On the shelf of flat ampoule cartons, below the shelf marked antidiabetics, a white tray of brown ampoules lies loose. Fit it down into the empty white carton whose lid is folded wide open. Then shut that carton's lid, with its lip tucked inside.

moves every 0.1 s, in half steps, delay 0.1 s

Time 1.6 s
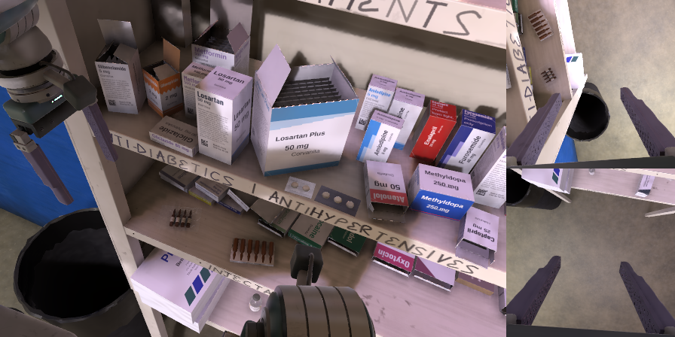C547 R510618277494599513595510469080e509567214 L450605338516599493456501410080e385551347

hold
R500504500 L500504500
R500512500e500512500 L500512500e500512500
R500526500e500526500 L500526500e500528500
R500538500e500538500 L500538500e500538500
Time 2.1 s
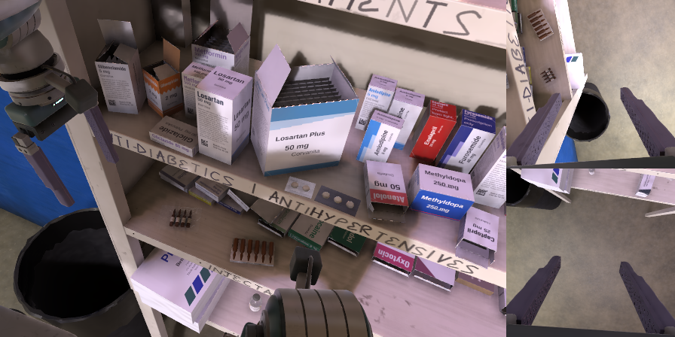C547 R510620277494599513595510469080e509568214 L450607338516599493456501410080e385551347

R500548500e500544500 L500548500e500540500
R500556500e498550500 L500556500e498544500
R500546500e500544500 L500546500e500542500
R500540500e500542500 L500538500e500542500
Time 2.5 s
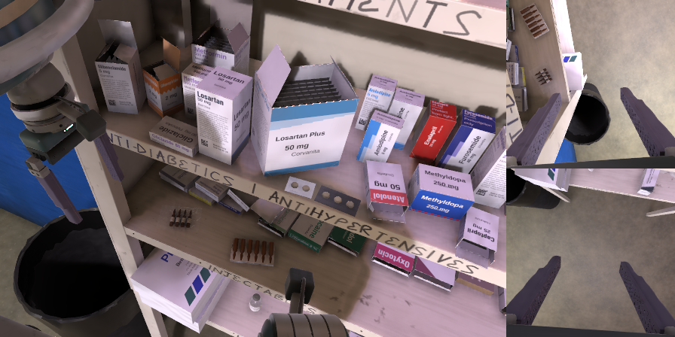C547 R510631277494599513595510469080e509577214 L450618338515599493456501410080e385560347

R500540500e500542500 L498540500e500542500
R500538500e500540500 L500540500e500540500
R500540500e500540500 L500540500e500540500
R500540500e500540500 L500540500e500542500
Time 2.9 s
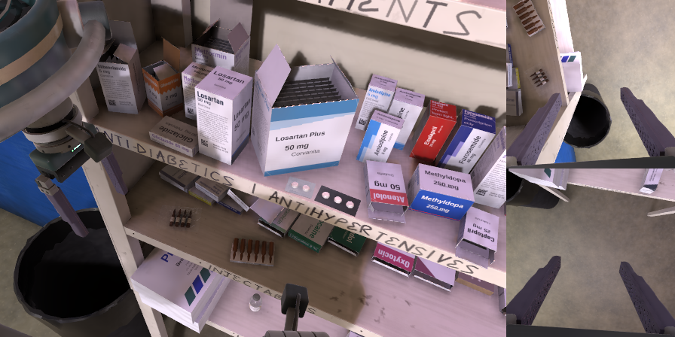C547 R510639277494599513595510469080e509586214 L450626338515599493456501410080e385568347

R500544500e500542500 L500542500e500542500
R500542500e500540500 L500542500e500540500
R500540500e500540500 L500540500e500540500
R500538500e500540500 L500538500e500540500
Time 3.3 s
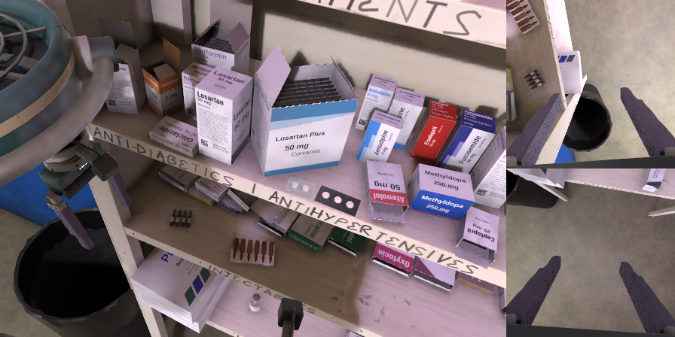C547 R510648277494599513595510469080e509594214 L450635338515599493456501410080e385577347

R500540500e500540500 L500540500e500540500
R500538500e500538500 L500538500e500540500
R500534500e500536500 L500536500e500540500
R500524500e502532500 L500526500e500536500
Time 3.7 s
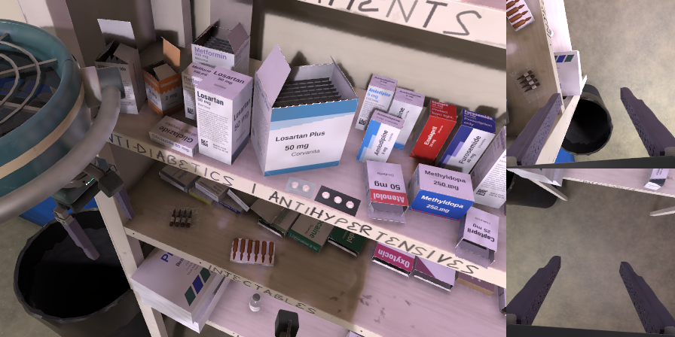C547 R510656277494599513595510469080e509602214 L450643338516599493456501410080e385585347

R500512500e502520500 L500512500e502524500
R500504500
hold
hold
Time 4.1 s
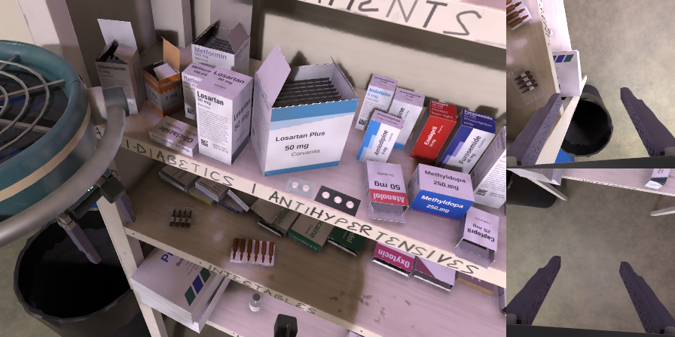C547 R510658277494599513595510469080e509607214 L450645338516599493456501410080e385591347

hold
L521512498499498494500
L544526493500496488500
L569538488499494482500
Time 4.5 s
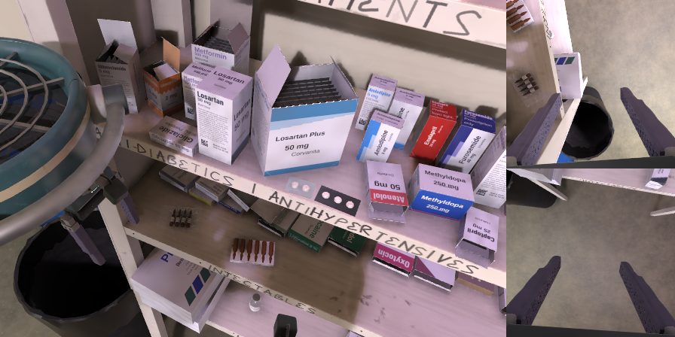C547 R510658277494599513595510469080e509607214 L452647338518598493457502410080e386591348

L586546485498492477500
L600552487497490473500
L608552488497488469500
L611550493498488467500
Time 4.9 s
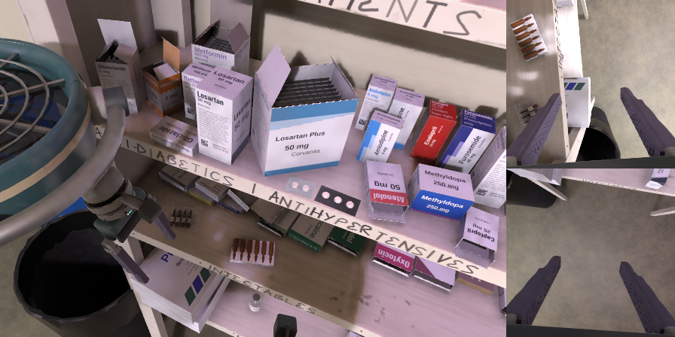C547 R510658277494599513595510469080e509607215 L471657335534594493463507407080e395593352

L612546499496486465500
L610542509494486462500
L612538520490484462500
L605532539488484461500e549530498
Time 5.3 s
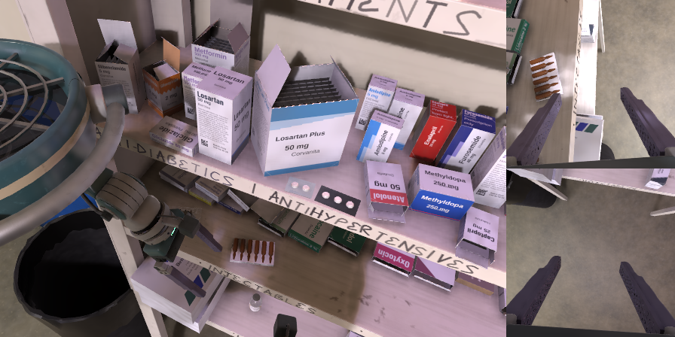C547 R510658277494599513595510469080e509607215 L494666335556582494474511404080e408599354

L594524555486484463500
L565512560486486473500
L538504559489488482500
L524496561490490486500
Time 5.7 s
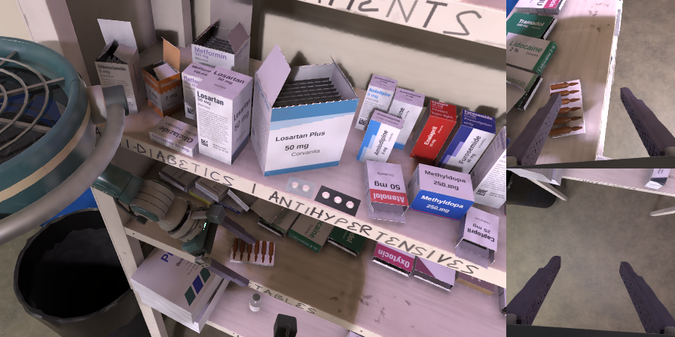C547 R510658277494599513595510469080e509607214 L510671345573568493486505401080e417605354

L515496555492492488500
L511494551495494491500
L504496535497496495500
L501498516
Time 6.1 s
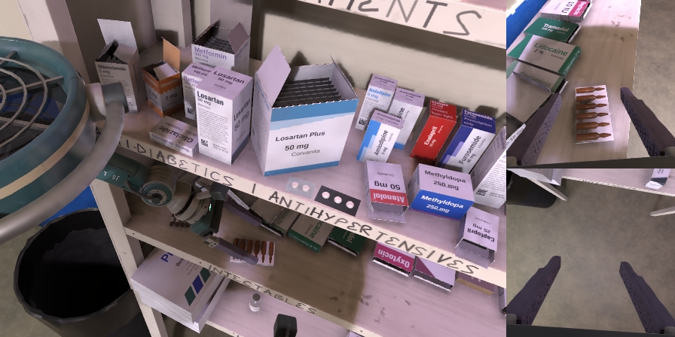C547 R510658277494599513595510469080e509607214 L513670355578562493491501400080e419605354

hold
hold
hold
L513512494500500500497
L526526490
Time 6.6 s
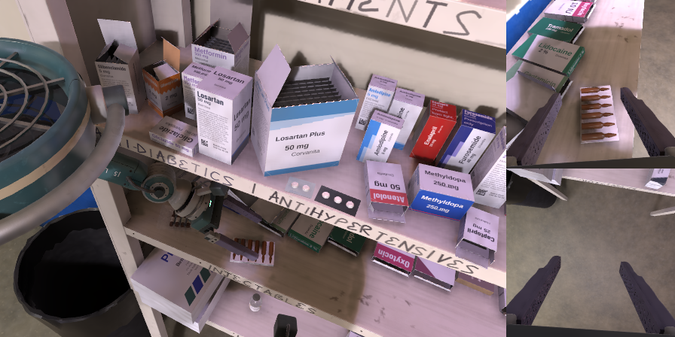C547 R510658277494599513595510469080e509607214 L513670357578562493491500400080e418606353

L531534487
L528536491
L521530494500500498500
L511524498500500498497
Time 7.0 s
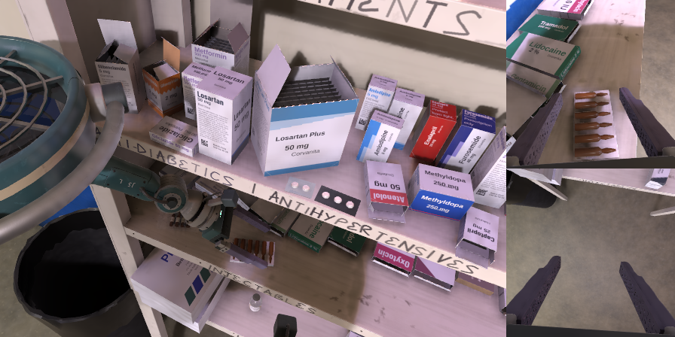C547 R510658277494599513595510469080e509607214 L519676354578562493491500400077e425611351

L502514500
L500506500500500500497
hold
L500500500500500500497
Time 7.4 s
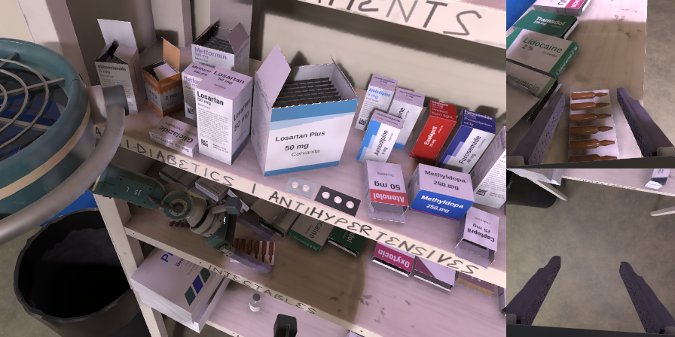C547 R510658277494599513595510469080e509607214 L520679354579561493491500400071e426614350

hold
L500500500500500500497
hold
L500500500500500500497
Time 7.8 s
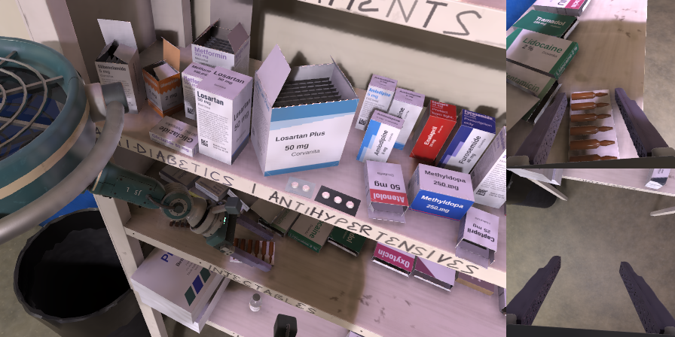C547 R510658277494599513595510469080e509607214 L521679354579561493491500400065e426614350

hold
L500500500500500500497
hold
L500500500500500500497
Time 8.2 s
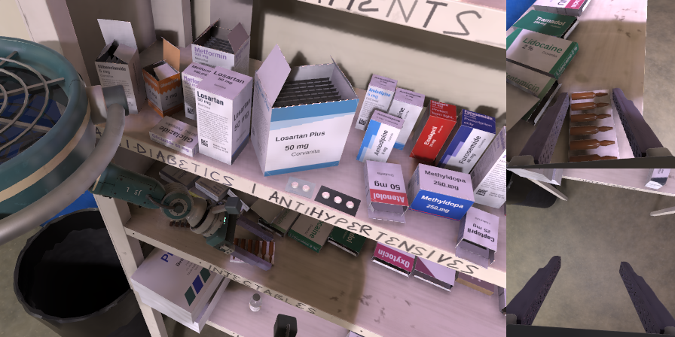C547 R510658277494599513595510469080e509607214 L521679354579561493491500400059e426614350

hold
L500500500500500500497
hold
hold
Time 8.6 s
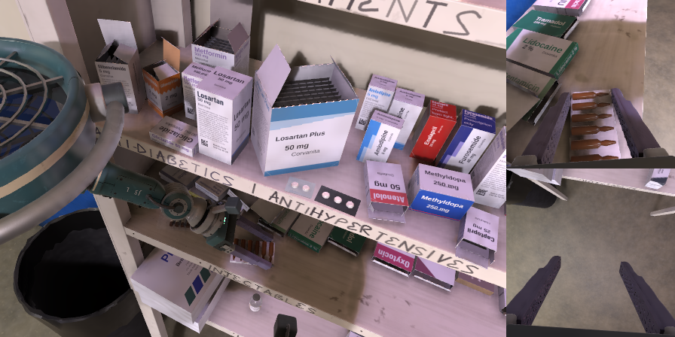C547 R510658277494599513595510469080e509607214 L521679354579561493491500400055e426614350

hold
Le506492503
hold
Le510484504
hold
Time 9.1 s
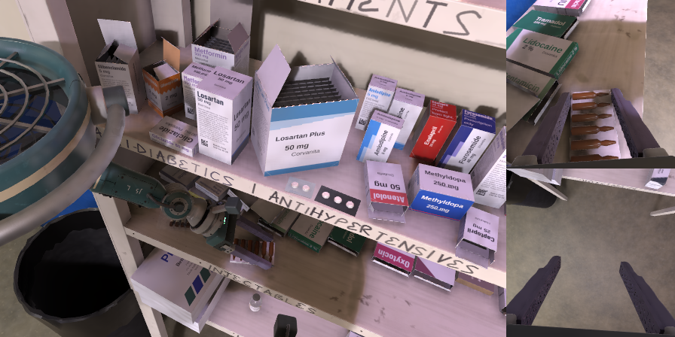C547 R510658277494599513595510469080e509607214 L521679354579561493491500400055e427613350

Le510484504
hold
hold
Le508490499
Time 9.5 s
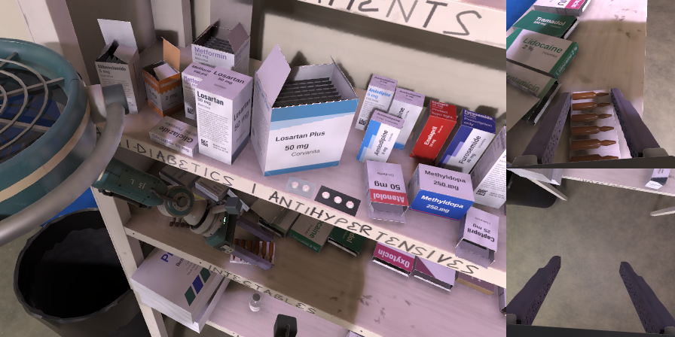C547 R510658277494599513595510469080e509607214 L521679354579561493491500400055e428610351

hold
hold
hold
L500500500e508490501
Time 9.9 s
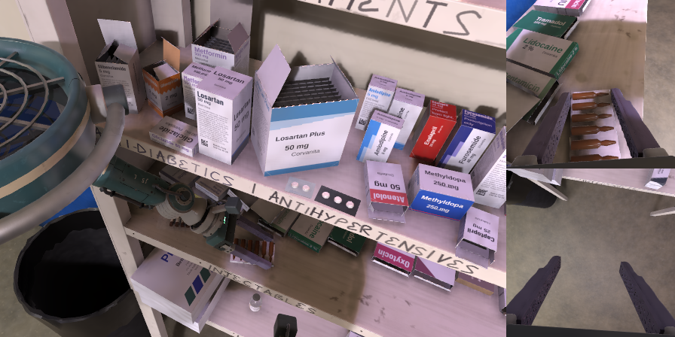C547 R510658277494599513595510469080e509607214 L521679354579561493491500400055e429609351

hold
hold
hold
L500496500e510484502
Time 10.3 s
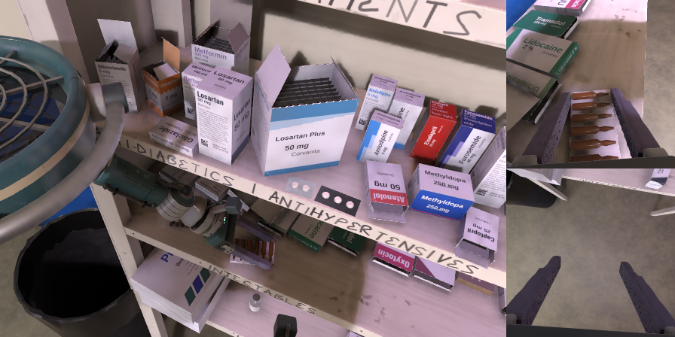C547 R510658277494599513595510469080e509607214 L521679354579561493491500400055e430608351

L500478500e509468506
L502458502500498500500e496458510
L500450512504488501500e482470511
L499500506500500500500
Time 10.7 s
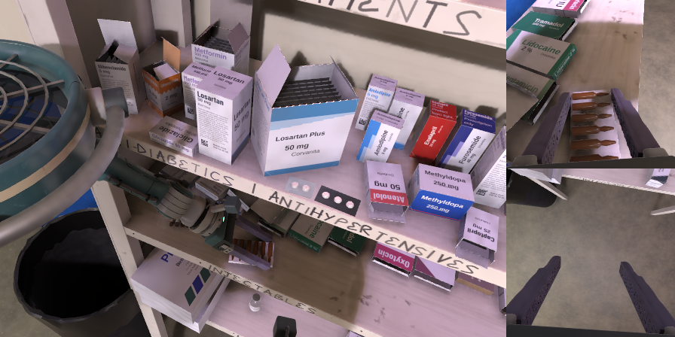C547 R510658277493599513595510469080e509607214 L520677353579561492491500400055e431604351

hold
hold
L499498506
hold
L500498500
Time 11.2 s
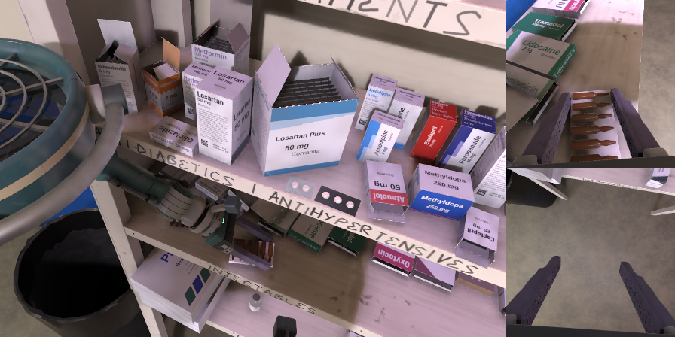C547 R510659277494599513595510469080e509607214 L520678353579561492491499400055e431605351

L499500496
L495502491
L494504487
hold
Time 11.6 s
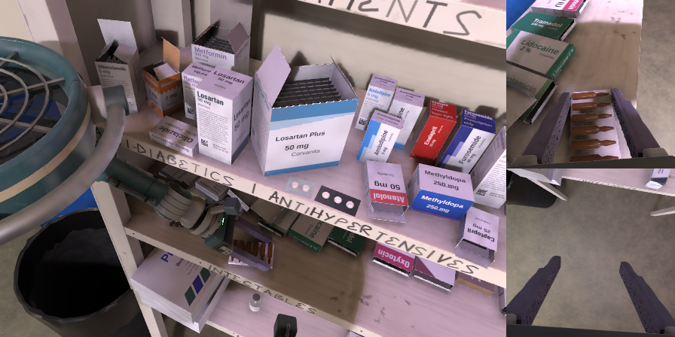C547 R510658277494599513595510469080e509607214 L520678352579561492491500400055e430606351

hold
hold
hold
L501498496502494500500
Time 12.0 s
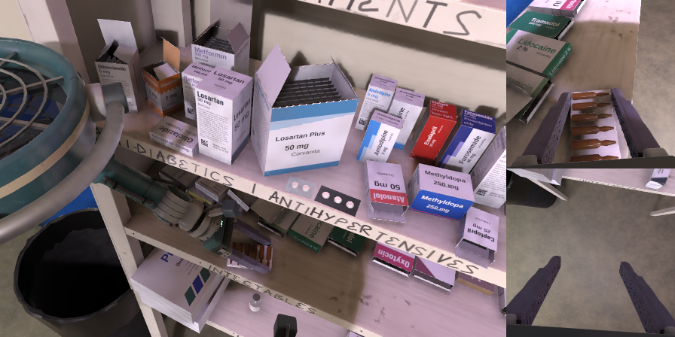C547 R510658277494599513595510469080e509607214 L519678351579561493491500400055e429606351

L498492500504484499500
L495488505508476499500
L493482515513470498500
L494478523515466496500
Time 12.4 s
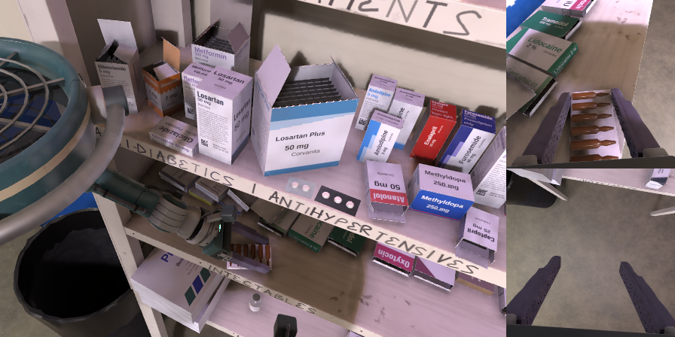C547 R510658277494599513595510469080e509607214 L519676351579561505503504400055e424611351

L493478531515464496500
L490478533513466496500
L486480534513466496500
L483482540515466496500
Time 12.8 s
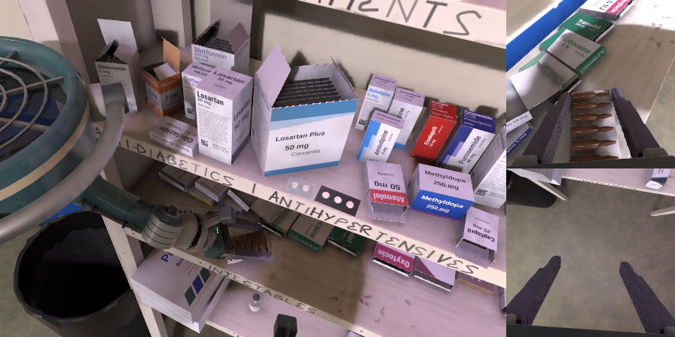C547 R510658277494599513595510469080e509607214 L516672357576558530528513405055e421616350

L481482541515466496500
L476480543514466498500
L474480544514466498500
L474482544516466499500
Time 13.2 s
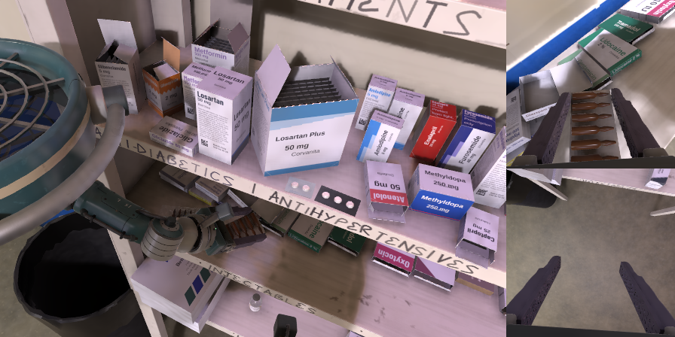C547 R510658277494599513595510469080e509607214 L512668366566552554550522416055e421619349

L472482546514466498500
L472484546514466500500
L472484544512468500500
L480490533510476500500
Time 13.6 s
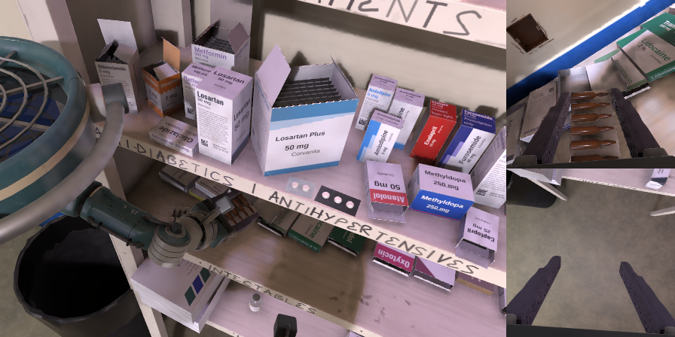C547 R510658277494599513595510469080e509607214 L506664376551545573569530434055e424621347

L485492526506484499500
hold
L499498504502496500500
L500500500
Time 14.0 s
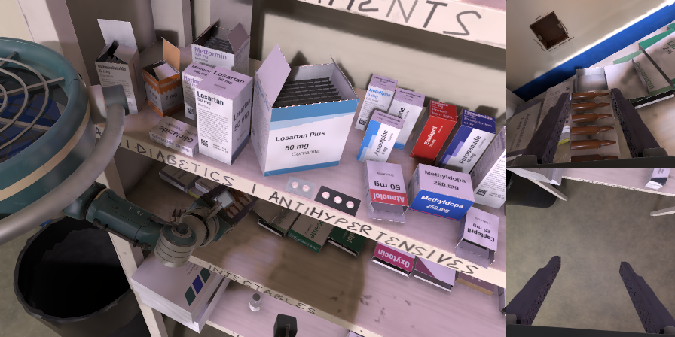C547 R510658277494599513595510469080e509607214 L504663380544542580575531442055e426622346

L500500500500500500500
hold
hold
L513502519502500502500
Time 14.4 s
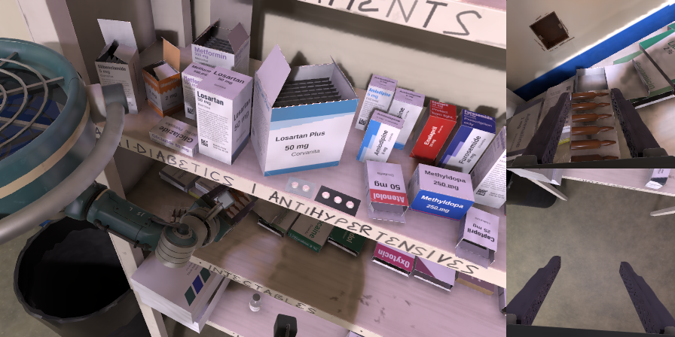C547 R510658277494599513595510469080e509607214 L504663380543542580576532443055e426622346

L528502537503500505500
L543500554503500507500
L550502562503500509500
L553502566502502511500
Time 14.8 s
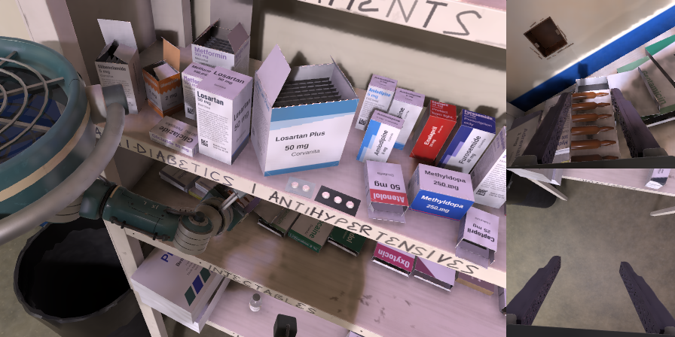C547 R510658277494599513595510469080e509607214 L510663388541542581575536444055e431622345

L550504564502502511500
L533510546503500507500
L516518527
L502518511
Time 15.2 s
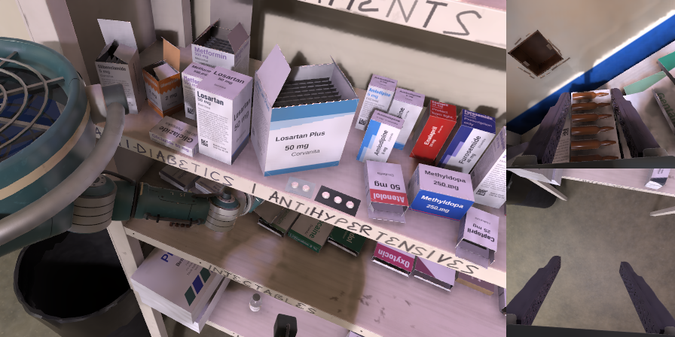C547 R510658277494599513595510469080e509607214 L519665400539543582572541444055e443621339

L500512502498502498500
L498508498497502495500
L498504500497500495500
L498504498497500495500
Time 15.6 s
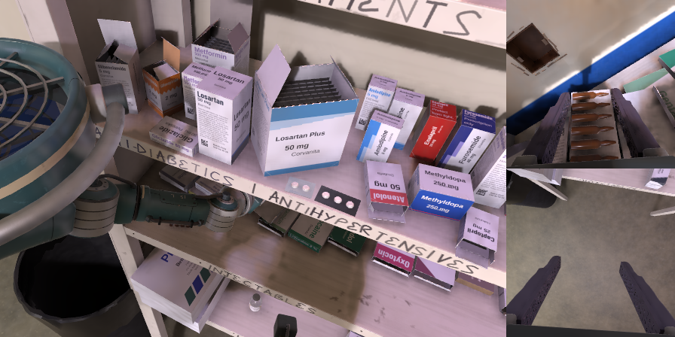C547 R510658277494599513595510469080e509607214 L519667400540543581573539443055e445622338

L498506498497500495500
L496508499497500495500
L494508499497500495500
L492510497497500495500
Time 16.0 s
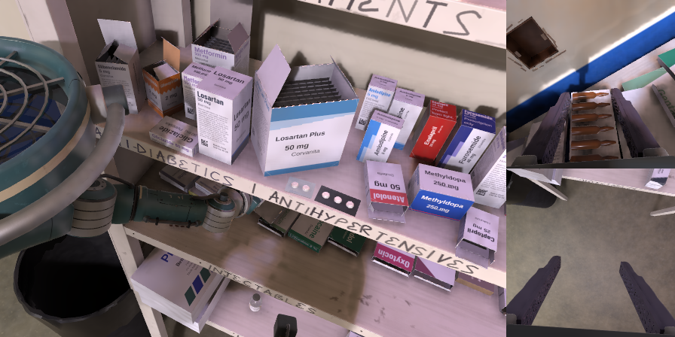C547 R510658277494599513595510469080e509607214 L518669400542543580574535442055e443622338

L494510497497500495500
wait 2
L500500500
hold
L500500500498500500510
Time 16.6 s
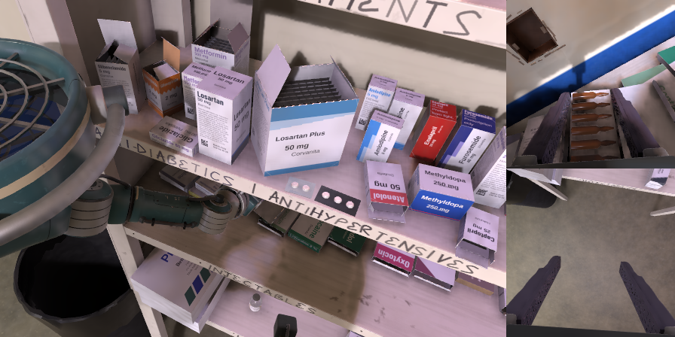C547 R510658277494599513595510469080e509607214 L517670400543544579575532442055e442623339

hold
hold
hold
hold
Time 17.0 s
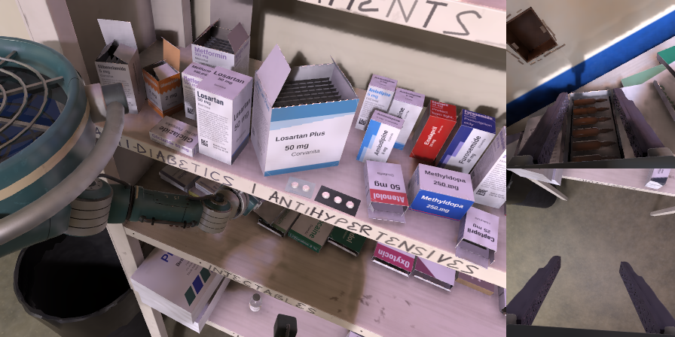C547 R510658277494599513595510469080e509607214 L517670400543544579575532442064e442623339

hold
hold
L500494498
L503486496500500500504
L504476490500498500500
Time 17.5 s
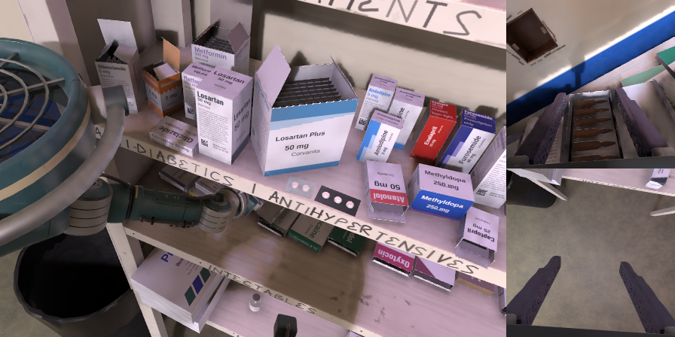C547 R510658277494599513595510469080e509607214 L517669399543544579575531442065e441623339

L505470483498498500509
L505462468496498499500
L506458456494498499500
L508472443490498496500
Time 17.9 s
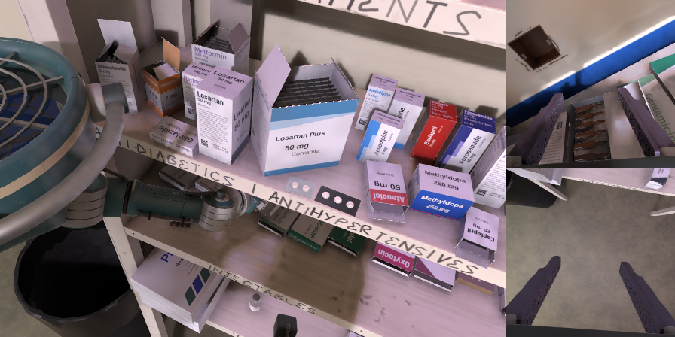C547 R510658277494599513595510469080e509607214 L518662394542546578576530442074e440621341

L509488437490498496500
L510498441492498499500
L510502453494498499500
L506502475496498499500
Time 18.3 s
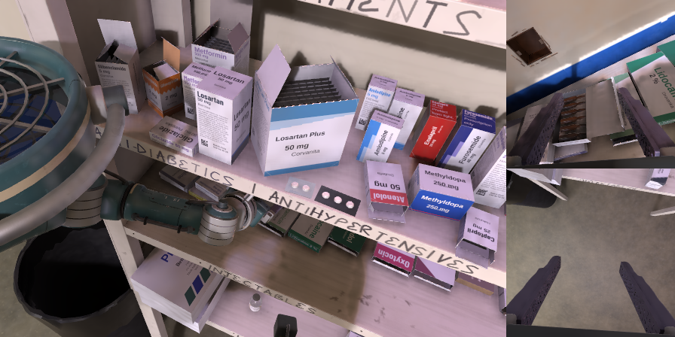C547 R510658277494599513595510469080e509607214 L520660382542550576577525441074e440620342

hold
L500500500
hold
hold
L503506505505500505500
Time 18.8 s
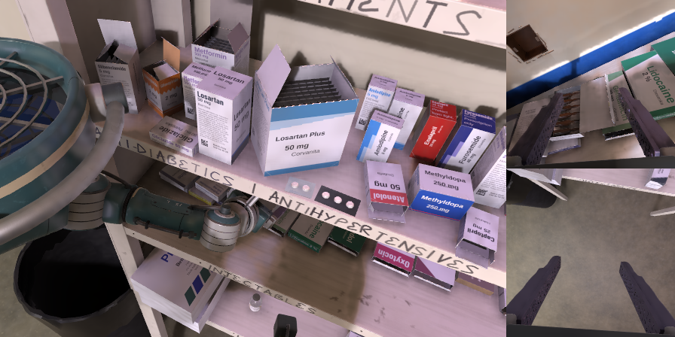C547 R510658277494599513595510469080e509607214 L520660380541550576577524442074e441621341

L508510512510500512500
L512514514513502517500
L511516516513502519500
L504526515510502514500
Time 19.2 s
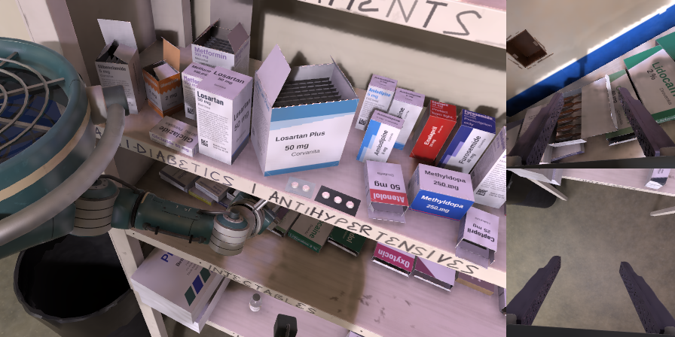C547 R510658277494599513595510469080e509607214 L522662382538548579574535443074e445621338

L495532515507502509500
L489522514
L488502510502500498500
L486482512499502492500
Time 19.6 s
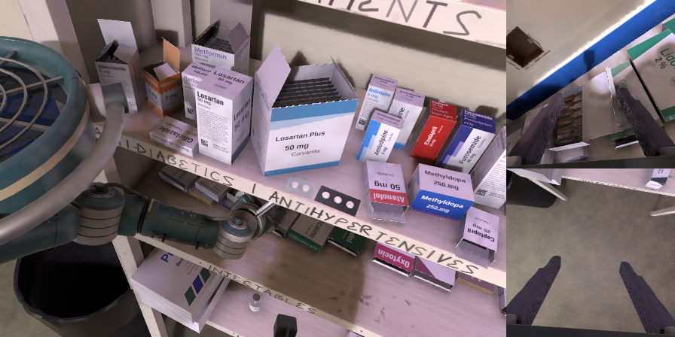C547 R510658277494599513595510469080e509607214 L521667385535547581572542444074e447622335

L481468513498502487500
L481466515495502483500
L481474515493502481500
L479480517493502481500
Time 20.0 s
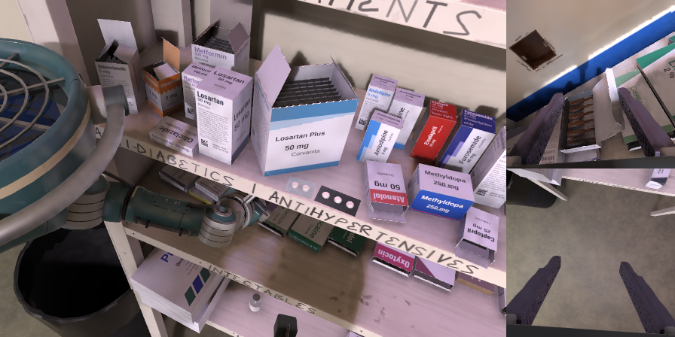C547 R510658277494599513595510469080e509607214 L518661388541545579575533442074e440621341

L477484516491502480500
L475492518489500480500
L472498521489500482500
L470504523487498483500
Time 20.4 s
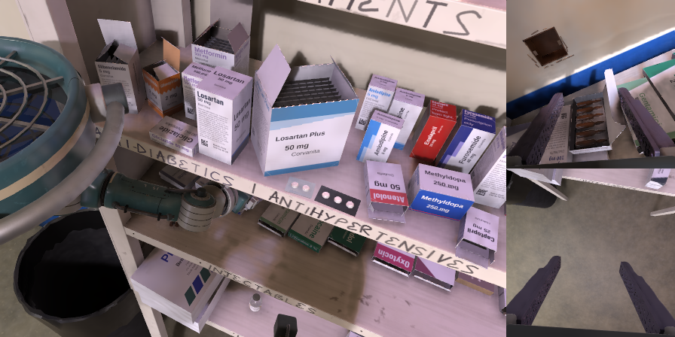C547 R510658277494599513595510469080e509607214 L513659392548544576578518440074e431619346

L467508525486494487500
L463514524485490493500
L461520526486486498500
L463524524489486504500
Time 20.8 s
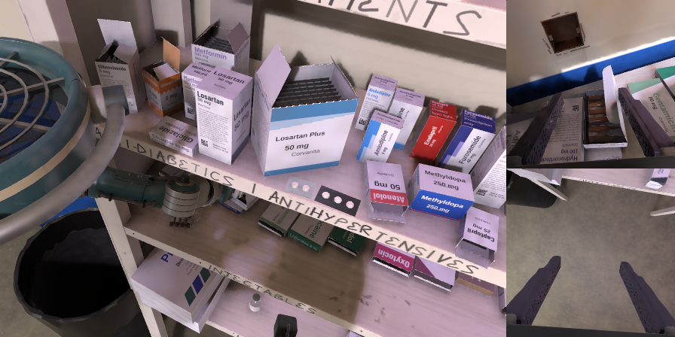C547 R510658277494599513595510469080e509607214 L505661397548548574582506443074e424618349

L468528521492486511500
L475528516496492511500
L484524509498496510500
L491516505
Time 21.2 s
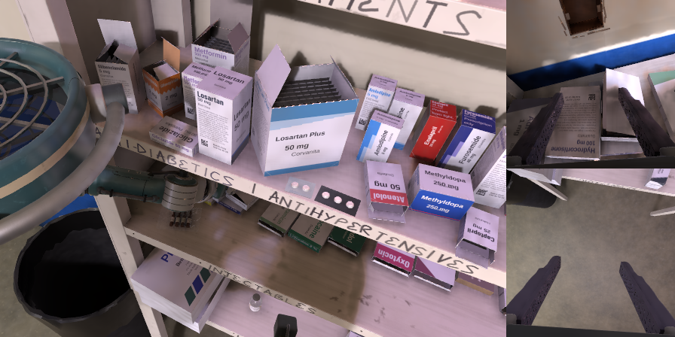C547 R510658277494599513595510469080e509607214 L499666401539554575585509449074e423618349

hold
hold
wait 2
L502502500
L502504500
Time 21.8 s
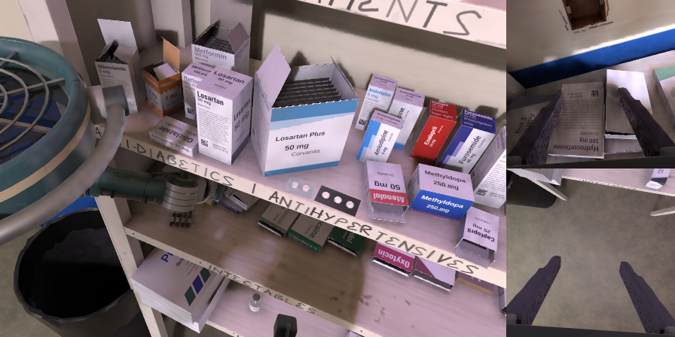C547 R510658277494599513595510469080e509607214 L499668401538555575586510449074e424618349

L500506500
L498508500
hold
L500502500
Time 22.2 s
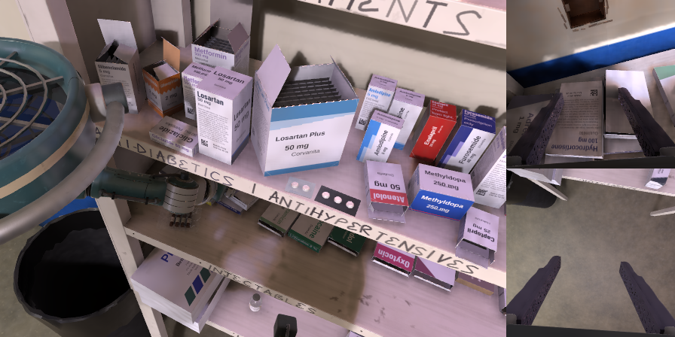C547 R510658277494599513595510469080e509607214 L499669401538555575586510449074e424619348

L500504500
L500506500
L500506500
L500504500
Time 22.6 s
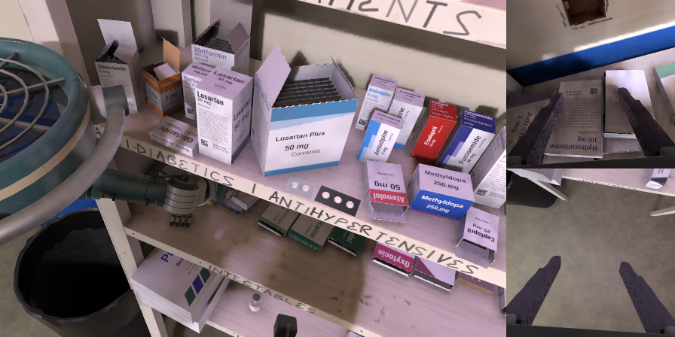C547 R510658277494599513595510469080e509607214 L499669401538555575586510449074e424619348

L500504500
L500506500
hold
L498506500498500502500
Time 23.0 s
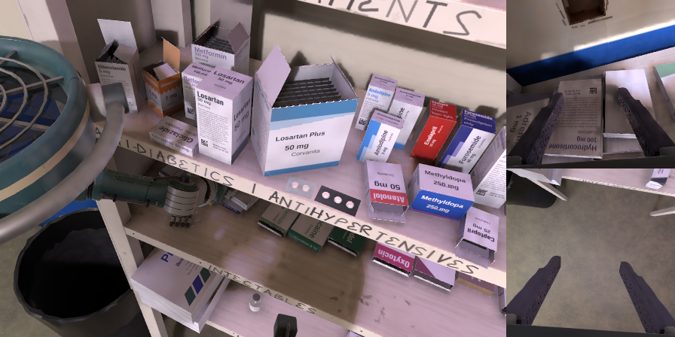C547 R510658277494599513595510469080e509607214 L499670401538554575586510449074e424619348

hold
hold
hold
L496490489
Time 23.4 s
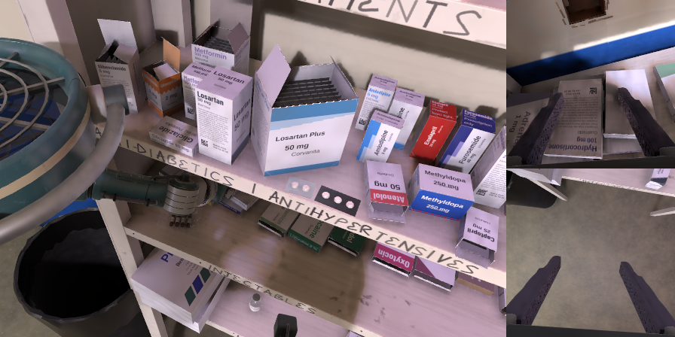C547 R511658277494599513595510469080e509607214 L499670402538555574586509449074e424619348

L490476478500500502503
L481470458
L473480436500500500504
L467488419
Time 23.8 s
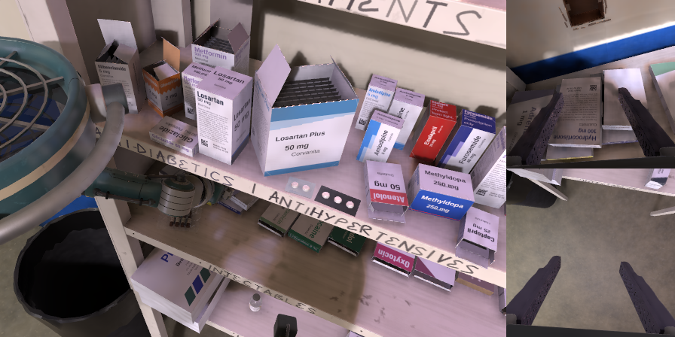C547 R510658277494599513595510469080e509607214 L497666397538555574586510449074e421617349

L466492417
L467494421
L470496428
L477498443
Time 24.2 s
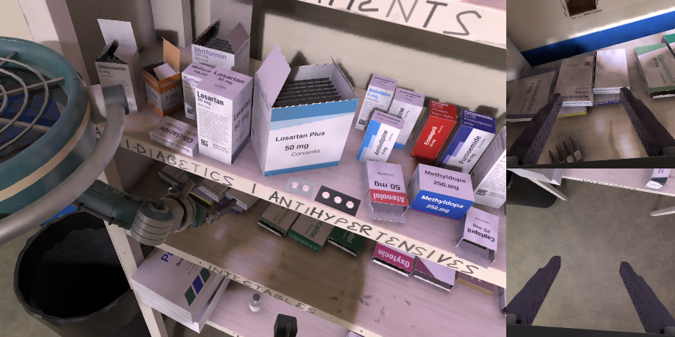C547 R510658277494599513595510469080e509607214 L490664380538555574585510449078e415617350

L484498463
L493500481
hold
hold
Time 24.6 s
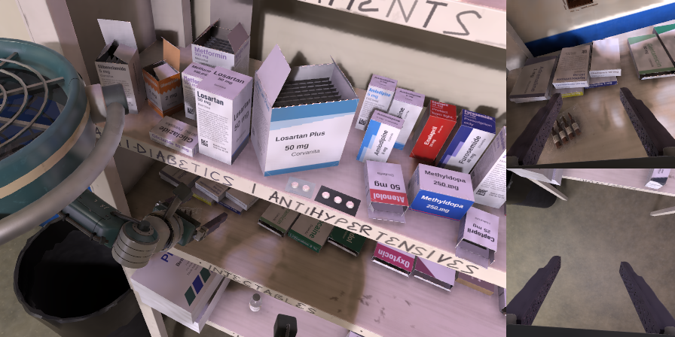C547 R510658277494599513595510469080e509607214 L486664372538555574586510449078e414618349

hold
hold
hold
hold
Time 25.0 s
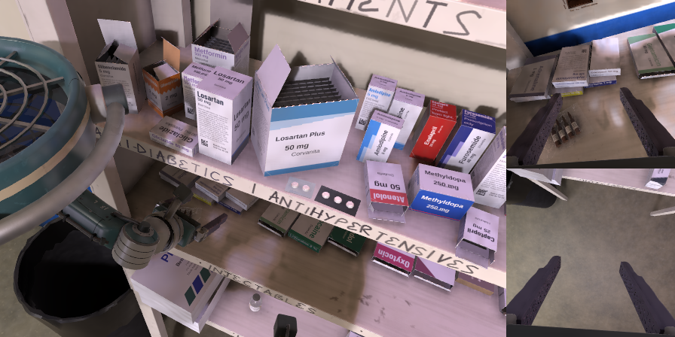C547 R510658277494599513595510469080e509607214 L486664371538555574586510449078e414618349

hold
hold
hold
hold
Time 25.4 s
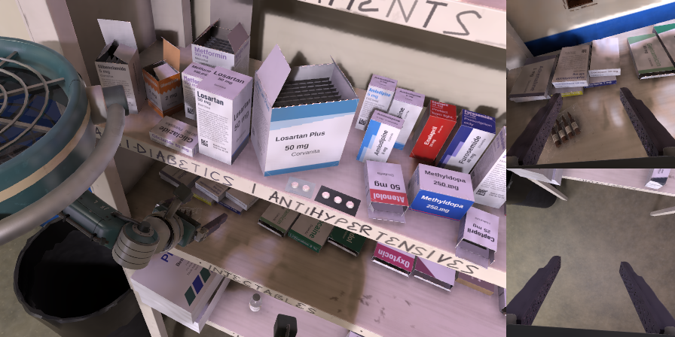C547 R510658277494599513595510469080e509607214 L486664371538555574586510449078e414618349

done
